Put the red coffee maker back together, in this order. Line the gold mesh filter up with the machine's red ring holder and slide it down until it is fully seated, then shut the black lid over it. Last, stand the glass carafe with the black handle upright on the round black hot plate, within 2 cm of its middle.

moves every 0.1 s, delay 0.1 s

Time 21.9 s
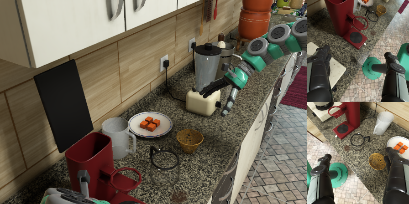C530 R554634479434571477469502595126t500425646i512574647m488574647e645566454 L472634359509573567599484503127t500575645i512426647m488426647e522575283

hold
R499502500500502499500
R499506503500504498500
R498511506499508497500
R496516509499512495500
R495520511500515493500
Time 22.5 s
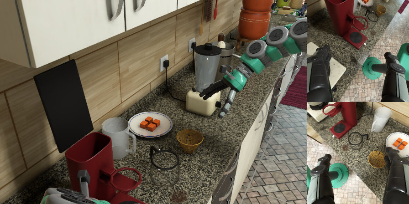C530 R553638481435574483480504598126t500425646i512574647m488574647e641565452 L472634359509573567599484503127t500575645i512426647m488426647e521575283

R495522512500516493500
R494523514500517493500
R494524513499517492500
R494524513500518492500
R494523512500518492500
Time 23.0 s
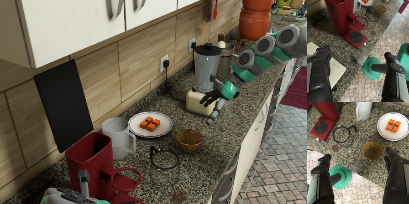C530 R550651489444583501511507599126t500425646i512574647m488574647e627564447 L472634359509573567599484503127t500575645i512426647m488426647e522575283

R493523513500518492500
R493523513500517492500
R493524513500517492500
R493524514500518493500
R494523513500517493500
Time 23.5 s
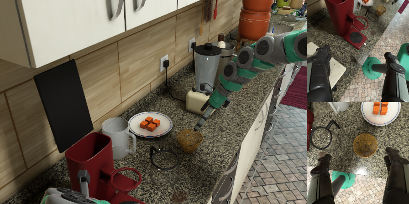C530 R547664496459590515543504590126t500425646i512574647m488574647e606567442 L472634359509573567599484503127t500575645i512426647m488426647e522575283

R494520512500515493500
R495516509500512495500
R496512506500509496500
R498508503500506498500
R500504502500502499500
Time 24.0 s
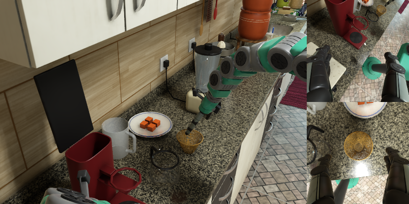C530 R545672501471593522560500580126t500425646i512574647m488574647e591572440 L472634359509573567599484503127t500575645i512426647m488426647e522575283

hold
R500500500
hold
R499504501
R497512503
R494521506
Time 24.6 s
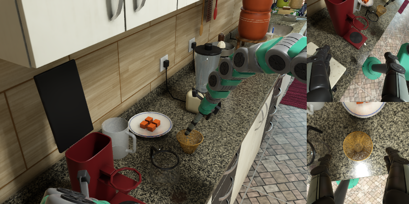C530 R544674501471593522560500580126t500425646i512574647m488574647e590573441 L472634359509573567599484503127t500575645i512426647m488426647e521575283

R491528507
R490532508
R489534509
R491530508t500506500i500494500m500494500
R493521507t500512500i500488500m500488500
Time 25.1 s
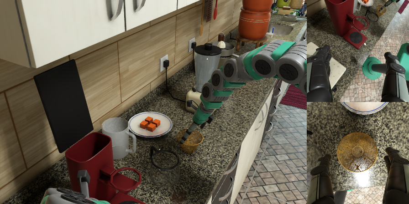C530 R540690505472594521560500580126t500425646i512574647m488574647e583582452 L472634359509573567599484503127t500575645i512426647m488426647e522575283

R495513504t500511500i500489500m500489500
Rt500510499i500489499m500490499
Rt500507500i500490500m500490500
Rt500506500i500496500m500496500
Rt500494500i500501500m500495500
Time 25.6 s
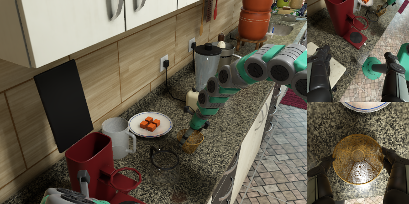C530 R538694507471593522560500580101t500439645i512558647m488557647e582584454 L472634359509573567599484503127t500575645i512426647m488426647e521575283

Rt500499501i500497500m500498500
Rt500505502i500492501m500495501
R500495500t500513502i500489501m500494501
R500487499i500492501
R499475497t500514501i500489500m500491500
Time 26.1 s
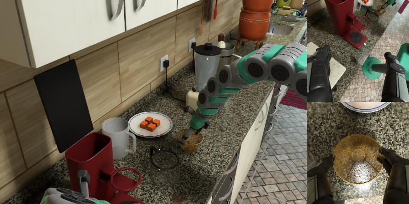C530 R538693507471593522560500580101t500438646i512557647m488555647e582583452 L472634359509573567599484503127t500575645i512426647m488426647e521575283

R498463496
R497454496t500512501i500488501
R497450494
R494448490500499500500
R491450485500498500500
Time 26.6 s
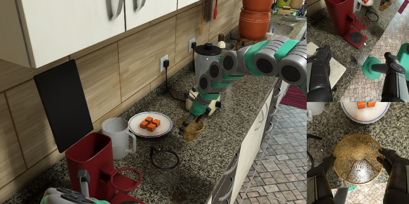C530 R536670504471593522560500580100t500438646i512557646m488555646e585572440 L472634359509573567599484503127t500575645i512426647m488426647e521575283

R487456476499496500500
R481460469499494500500
R478469463499493500500
R476477459499492500500
R474482457499491500500
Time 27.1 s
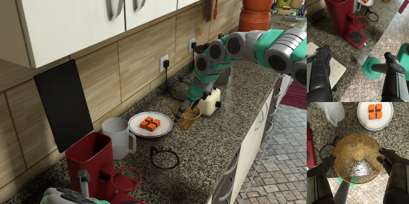C530 R528650488469593520553500585100t500438646i512557646m488555646e585566425 L472634359509573567599484503127t500575645i512426647m488426647e521575283

R473486455499490500500
R474489454499490500500
R474489454500490500500
R473489454500491500500
R473489454499491501500
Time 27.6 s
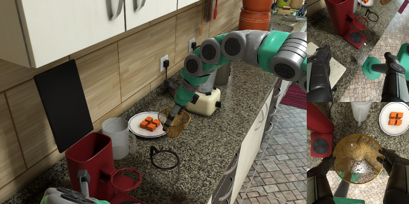C530 R513643464467593515537499593100t500438646i512557646m488555646e582565411 L472634359509573567599484503127t500575645i512426647m488426647e521575283

R473489454499490501500
R473490454499490500500
R471492455499491500500
R470495456499492501500
R468498457499492501500
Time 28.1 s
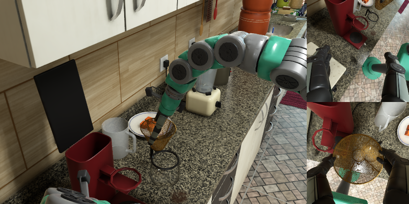C530 R498638439465593509522499598100t500438646i512557646m488555646e577566401 L472634359509573567599484503127t500575645i512426647m488426647e522575283

R467502458499492500500
R467504461499493500500
R468504465499494501500
R474504472499495501500
R481504480499496501500
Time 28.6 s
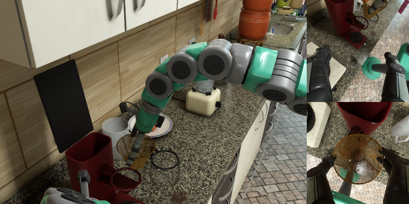C530 R482639418465594504509499600100t500438645i512557646m488555646e566571397 L472634359509573567599484503127t500575645i512426647m488426647e522575283

R490503489
R496501496
hold
hold
hold
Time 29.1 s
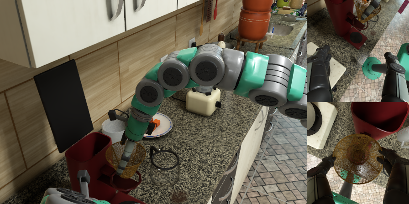C530 R478640414464593503507500600100t500438646i512557646m488555646e564572397 L472634359509573567599484503127t500575645i512426647m488426647e521575283

R499505500
R499511500
R500517499
R500520499
R500519500e498510493
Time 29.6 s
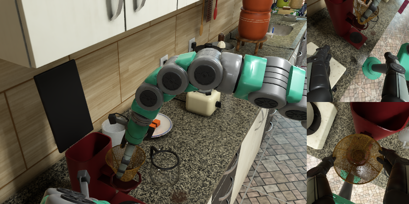C530 R478645414464593502507500600100t500438646i512557646m488555646e563574395 L472634359509573567599484503127t500575645i512426647m488426647e521575283

R500515500e498509494
R500510500
R500507499t500508501i500491501m500494501
R500504500t500503500i500497500m500498500
Rt500499500i500501500m500501500
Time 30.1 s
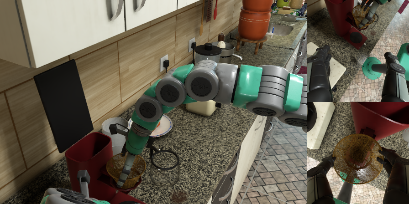C530 R478652414464593502507500600100t500438645i512557646m488555646e563577393 L472634359509573567599484503127t500575645i512426647m488426647e521575283

Rt500499500i500502500
Rt500499500i500502500m500502500
Rt500498500i500502500m500503500
Rt500495500i500506500m500508500
Rt500490500i500511500m500513500
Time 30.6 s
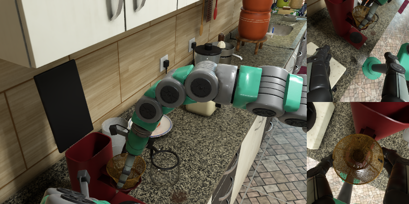C530 R478652414464593502507500600109t500434645i512560646m488559646e563577393 L472634359509573567599484503127t500575645i512426647m488426647e521575283

Rt500492500i500511500m500512500
Rt500497500
Rt500501501
hold
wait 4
R500492500
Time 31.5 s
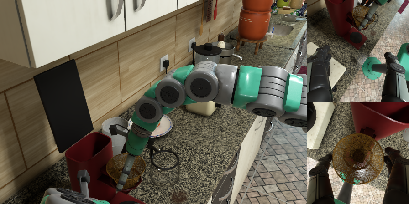C530 R478652414464593502507500600126t500428646i512571646m488571646e563577393 L472634359509573567599484503127t500575645i512426647m488426647e521575283

R501482500
R501470501500500501500
R500462502499499502500t500503500i500496501m500496501
R496463511498496507500t500505500i500494501m500494501
R491470519497493512500i500494500
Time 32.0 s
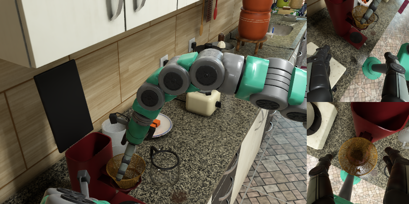C530 R478638415462592502506501600123t500430646i512570646m488570647e566570398 L472634359509573567599484503127t500575645i512426647m488426647e521575283

R489479522496492515500t500503500i500495500m500496500
R489486523496492516500t500502500
R488488523497493517500m500498500
R488490524497493517500t500500499
R488490523497492517500t500501500i500498500m500499500
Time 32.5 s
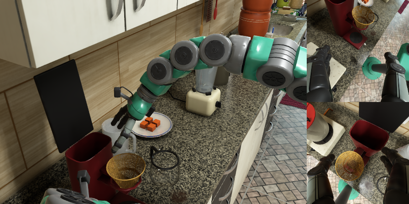C530 R471628426438578488490507599112t500434646i512564647m488564647e573565414 L472634359509573568599484503127t500575645i512426647m488426647e521575283

R489491523497492516500t500506501i500495501m500495501
R488489523497493517500t500501500i500501500m500500499
R488491523497493516500i500502500m500501500
R488492523496493516500
R488492523496492516500
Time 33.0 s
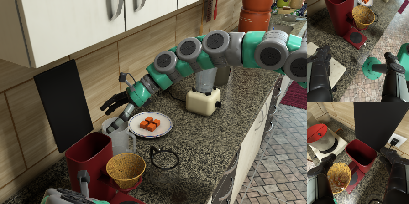C530 R464622439421555473473508596110t500436646i512563647m488563647e577568439 L472634359509573568599484503127t500575645i512426647m488426647e522575283

R487491524496492516500
R487490524496493517500
R487490522496493517500
R485491520496492517500
R480491514496492516500
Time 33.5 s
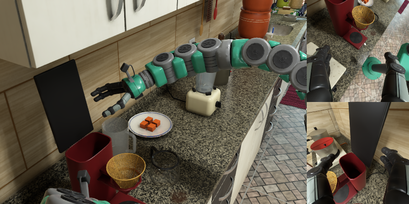C530 R457616450414529458457505590111t500435646i512564647m488564647e575584463 L472634359509573568599484503127t500575645i512426647m488426647e522575283

R476492505497494515500
R475495490498496511500
R476498478
R481497476499500502500
R487499482
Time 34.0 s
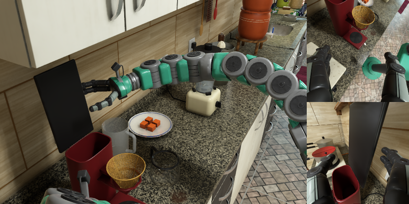C530 R445613447414512450449500586111t500435646i512564647m488564647e563594463 L472634359509573567599484503127t500575645i512426647m488426647e522575283

R493500491
hold
hold
hold
R506497496
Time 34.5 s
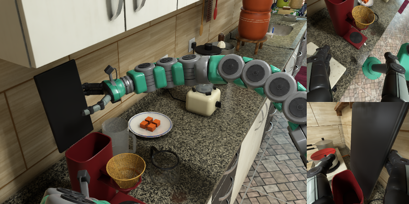C530 R442613444414511450450500586111t500435646i512564647m488564647e562594461 L472634359509573567599484503127t500575645i512426647m488426647e521575283

R513494492
R522490486501500499500
R529487481502500497500e528474492
R534488478503499495500i500499500e533468487
R539489475504499493500e535466483
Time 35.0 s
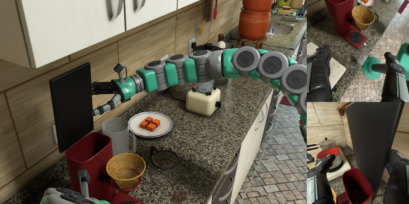C530 R455608436414514451450500587112t500435646i512565647m488565647e575584458 L472634359509573567599484503127t500575645i512426647m488426647e521575283

R540495473505499491500m500499500e536468479
R541500473505499491500e534470476
R539509475505499490500m500498500
R538516475506499489500
R535523476507499488500
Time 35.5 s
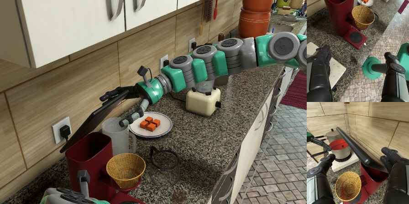C530 R476611422418532453451500587111t500435646i512564647m488564647e594570446 L472634359509573567599484503127t500575645i512426647m488426647e521575283

R532526478506499488500
R526532482506499488500m500501500
R520534486506499488500
R515533490506499489500
R512532491506499490500
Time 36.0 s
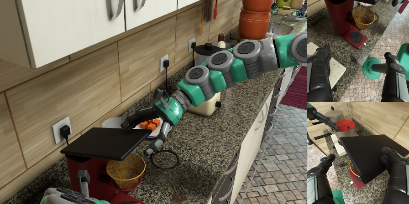C530 R490628413426552458450500587112t500435646i512564647m488564647e598565433 L472634359509573567599484503127t500575645i512426647m488426647e521575283

R509526492504499492500
R506518495503500494500
R503511498502500496500
R501505499
R500502499
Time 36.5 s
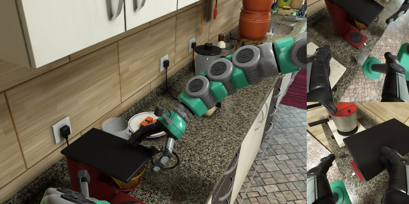C530 R493637411431561460450500586112t500435646i512564647m488564647e596565428 L472634359509573567599484503127t500575645i512426647m488426647e521575283

R500502499500500499500
R500502500
R500502500
R500502500
R500502500501500500500
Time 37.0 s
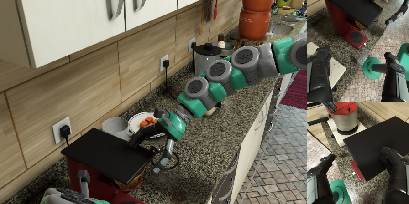C530 R493638410432561460450500587112t500435646i512564647m488564647e595566428 L472634359509573567599484503127t500575645i512426647m488426647e521575283

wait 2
Rm500499500
hold
R500499500t500497500i500503500m500502500
R505495502t500491500i500508500m500509500
R510489506t500492501i500510500m500510500
R516487514500503498500t500493500
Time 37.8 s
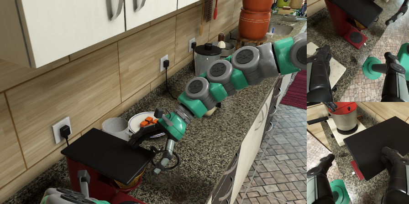C530 R494637411432562461450499587123t500429646i512569647m488570647e598564427 L472634359509573567599484503127t500575645i512426647m488426647e521575283

R520488521500507495500m500502500
R519495526500512493500
R516503528501515492500
R515508528501515492500
R514509528501515491500
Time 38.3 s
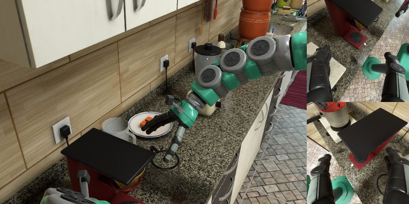C530 R504634424432569474467503594126t500425646i512574646m488574646e604560418 L472634359509573567599484503127t500575645i512426647m488426647e521575283

R513510528501516491500
R513510528501516491500e491502474
R514512528501516491500
R514515529502516491500
R514519529502516492500
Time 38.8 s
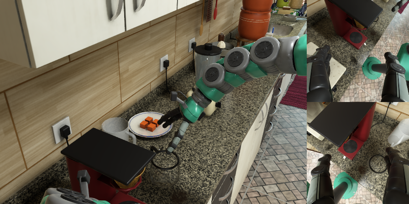C530 R511641440439579494497505600126t500425646i512574647m488574646e600562407 L472634359509573567599484503127t500575645i512426647m488426647e521575283

R514524529501516492500
R513532528501514492500
R512538526501512493500
R511540522501510494500
R509536518501508496500
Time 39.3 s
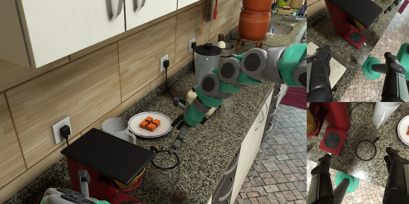C530 R518657455451587509522502597126t500425646i512574647m488574646e591569408 L472634359509573567599484503127t500575645i512426647m488426647e522575283

R506528512501505497500
R504519508501504498500
R502509504
hold
hold
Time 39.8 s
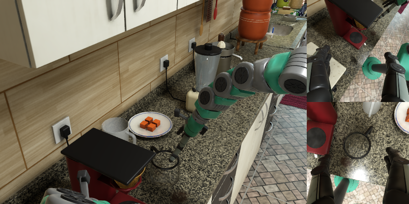C530 R521668460455588514530500595126t500425646i512574647m488574646e588572410 L472634359509573567599484503127t500575645i512426647m488426647e521575283

R497507500
R493515502
R489523503
R487528504
R486531504
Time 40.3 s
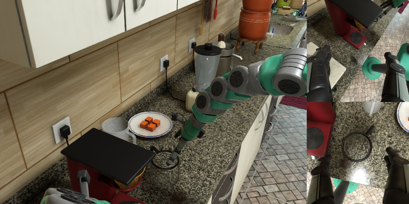C530 R518675461455588513530500595126t500425646i512574647m488574646e582576416 L472634359509573567599484503127t500575645i512426647m488426647e522575283

R487529504t500503500i500497500m500497500
R489525504t500509500i500491500m500491500
R493518503t500512500i500488500m500488500
R496509501t500511500i500489500m500488500
Rt500508500i500489500m500489500
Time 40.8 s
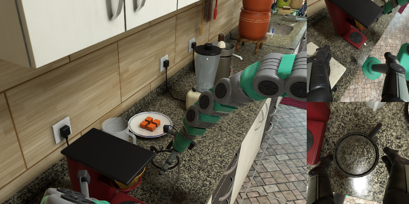C530 R512688463455588514530500595112t500435646i512564647m488564647e576581423 L472634359509573567599484503127t500575645i512426647m488426647e522575283

Rt500506500i500489500m500489500
Rt500497500i500489500m500489500
Rt500496500i500501500m500499500
Rt500506502i500497501m500496501
Rt500518502i500490501m500489501
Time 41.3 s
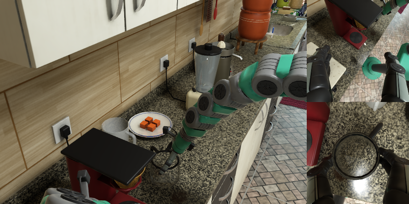C530 R512688463455588514530500595100t500436646i512554647m488553647e576581423 L472634359509573567599484503127t500575645i512426647m488426647e521575283

Rt500527500i500480499m500480499
Ri500481499m500480499
R500496501500498500500t500525500i500480499m500478499
R500492501500495500500t500525500m500479499
R500492501500491500500
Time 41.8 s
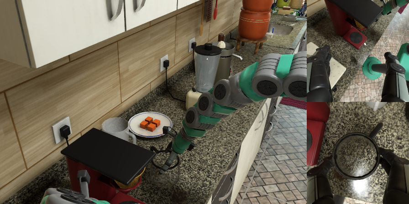C530 R512687463455588513528500596095t500440646i512552647m488552647e576580424 L472634359509573567599484503127t500575645i512426647m488426647e521575283

R500495501500487500500e506496516
R499496502500484500500
R499497502500482500500
R500499501500481500500
R500500501500481501500
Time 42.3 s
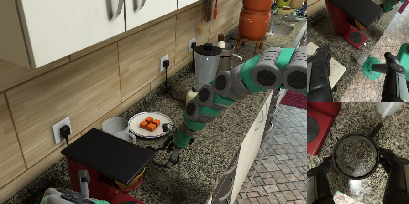C530 R511685463454589500501500600095t500440646i512552647m488552647e579579436 L472634359509573567599484503127t500575645i512426647m488426647e521575283

R500500502500482501500
R500501502500483500500
R500502501500486500500
R499502501500489501500
R500505501500493500500
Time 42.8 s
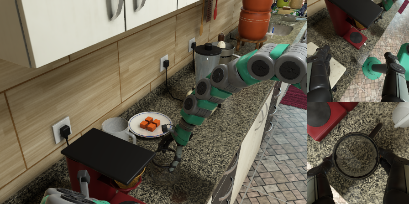C530 R511686463456589486470500596095t500440646i512552647m488552647e580580447 L472634359509573567599484503127t500575645i512426647m488426647e522575283

R500508500t500519501i500486500m500484500
Rt500506501i500495500m500495500
Rt500499500i500501500m500501500
Rt500499500i500501500m500501500
Rt500498500i500502500m500502500
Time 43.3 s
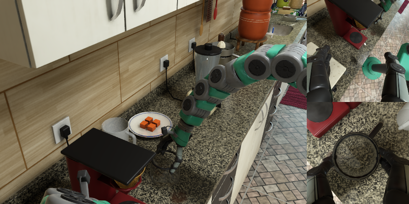C530 R511688463456589485467500594099t500438646i512554647m488554647e579582448 L472634359509573567599484503127t500575645i512426647m488426647e521575283

R500501500t500498500i500502500m500502500
Rt500495500i500506500m500507500
Rt500492500i500512500m500512500
Ri500513500m500513500
hold
hold
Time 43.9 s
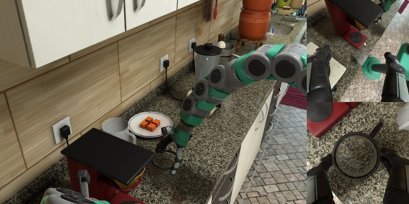C530 R511688463456589485467500594120t500429645i512567647m488567647e579582449 L472634359509573567599484503127t500575645i512426647m488426647e521575283

Rt500501500
Rt500501500
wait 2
R501500500499500503500
R501500501498500505500
R501500501497500508500
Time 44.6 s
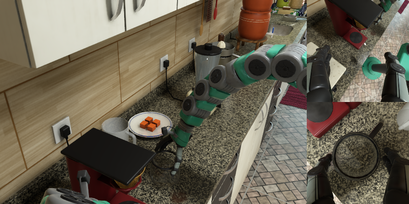C530 R512688463454587484467500594122t500430645i512569647m488569647e582582452 L472634359509573567599484503127t500575645i512426647m488426647e521575283

R502500501496500512500
R503501501495500514500
R504502501495500515500
R503501501494500516500
R503501501494500516500
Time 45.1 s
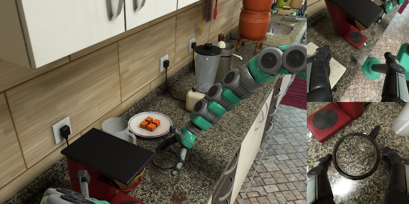C530 R512688464435572477467500594122t500430645i512569647m488569647e602594472 L472634359509573568599484503127t500575645i512426647m488426647e521575283

R503502500494499516500
R503501501494500516500
R502500502495500515500
R502500501496500513500t500503500i500498500m500497500
R502501500496500509500t500509500i500492500m500492500
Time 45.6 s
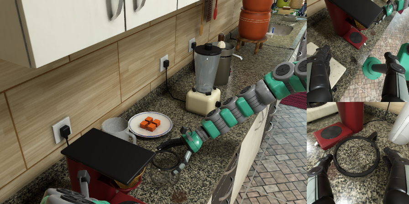C530 R513688464418549471466499594122t500430645i512569647m488569647e623619487 L472634359509573568599484503127t500575645i512426647m488426647e521575283

R501501500497500506500t500512500i500489500m500488500
Rt500510500i500489500m500489500e504509503
Rt500505500i500490500m500489500
Rt500493500i500489500m500489500
Rt500498501i500499500m500498500
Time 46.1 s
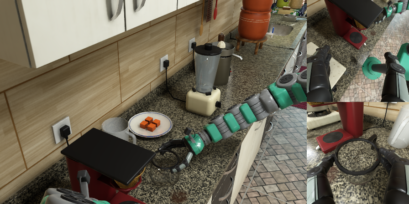C530 R513689464414541470467500594097t500441646i512555647m488556647e626625488 L472634359509573567599484503127t500575645i512426647m488426647e521575283

Rt500510502i500496501m500494501
Rt500522502i500490501m500487501
Rt500522502i500486501m500483501
Rt500522500i500481499m500476499
R500499500t500524500
R500492500e498490498
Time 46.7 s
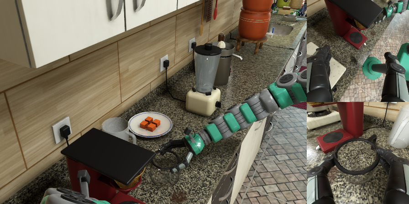C530 R513688464414541470467500594094t500441646i512551648m488553647e626624488 L472634359509573567599484503127t500575645i512426647m488426647e521575283

R500484499500499501500t500525500e496480496
R498477496500498501500m500478499
R494475491500496500500
R488483480500491500500
R482493470500486501500
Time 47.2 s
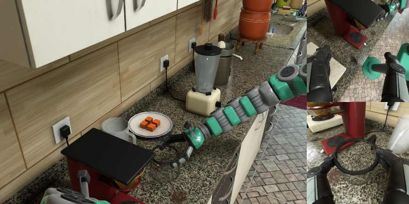C530 R512679461416542466462500593094t500441646i512550647m488553647e620612484 L472634359509573567599484503127t500575645i512426647m488426647e521575283

R478499465500483501500
R476501463499483500500
R476502463499485500500
R476501465500487501500
R478500466500490501500
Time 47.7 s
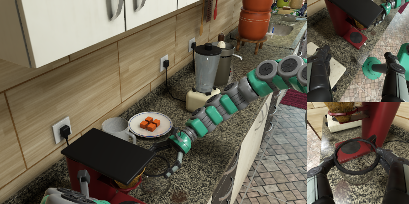C530 R500678442430542442436501577094t500441646i512550647m488553647e595609481 L472634359509573567599484503127t500575645i512426647m488426647e522575283

R479500471500493501500
R480500473500495501500
R480500472500496501500
R480500472500497500500
R480500474500498500500
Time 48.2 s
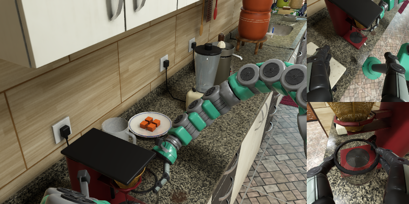C530 R489679425438541434427500568094t500441646i512550647m488553647e580609474 L472634359509573567599484503127t500575645i512426647m488426647e521575283

R484501479
R488502485500499501500
R493504493
R497506498t500519501i500487500m500483500
Rt500506501i500496500m500494500
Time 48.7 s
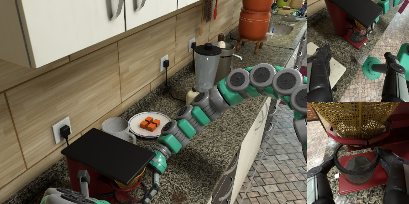C530 R482680417439541432425500566094t500441646i512550647m488553647e573612470 L472634359509573567599484503127t500575645i512426647m488426647e521575283

R500501500t500499500i500501500m500501500
Rt500499500i500501500m500501500
Rt500499500i500502500m500502500
Rt500498500i500502500m500502500
Rt500496500i500507500m500506500
Rt500491500i500513500m500511500
Rt500491500i500515500m500513500
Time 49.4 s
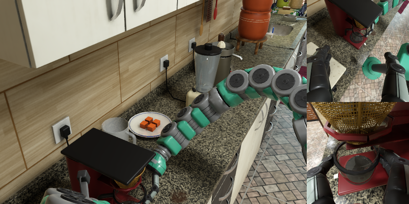C530 R482681417439541432425500567105t500435646i512556647m488559647e573612470 L472634359509573567599484503127t500575645i512426647m488426647e521575283

Rt500493500i500513499m500511500
hold
hold
hold
hold
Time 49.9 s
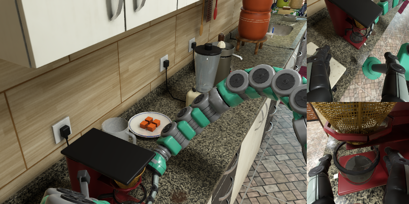C530 R482681417439541432425500567126t500427646i512571647m488572647e574612470 L472634359509573567599484503127t500575645i512426647m488426647e521575283

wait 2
R505500505
R510499510
R515498517
R519498521
R520494523501500499500
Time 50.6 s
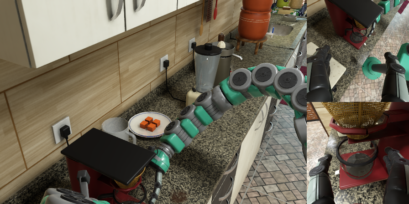C530 R487680422439541432426499567126t500427646i512572647m488572647e580611474 L472634359509573568599484503127t500575645i512426647m488426647e521575283

R521489523502499497500
R521480523504499495500
R521473523505499494500
R518471521506500495500
R516473518506500495500
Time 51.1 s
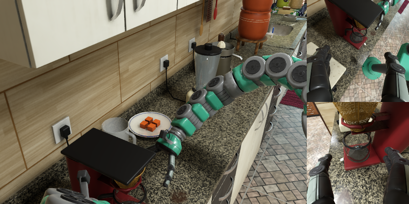C530 R498671435442549435426500567126t500427646i512572647m488572647e590595473 L472634359509573567599484503127t500575645i512426647m488426647e521575283

R512480513504499496500
R507487509502499497500
R504494503501499498500
R502498501
hold
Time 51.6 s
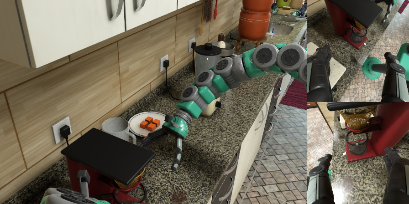C530 R503663440445556438425500567126t500427646i512572647m488572647e592587469 L472634359509573567599484503127t500575645i512426647m488426647e521575283

hold
hold
hold
hold
hold
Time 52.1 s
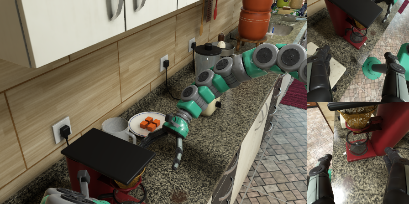C530 R503663440445556438425500566126t500427646i512572647m488572647e592588470 L472634359509573567599484503127t500575645i512426647m488426647e521575283

hold
hold
hold
hold
hold
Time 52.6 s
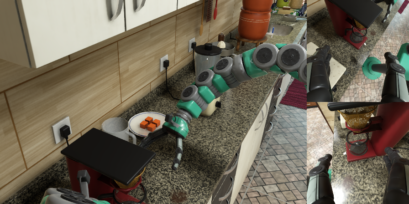C530 R503663440445556438425500566126t500427646i512572647m488572647e592588470 L472634359509573567599484503127t500575645i512426647m488426647e521575283

done
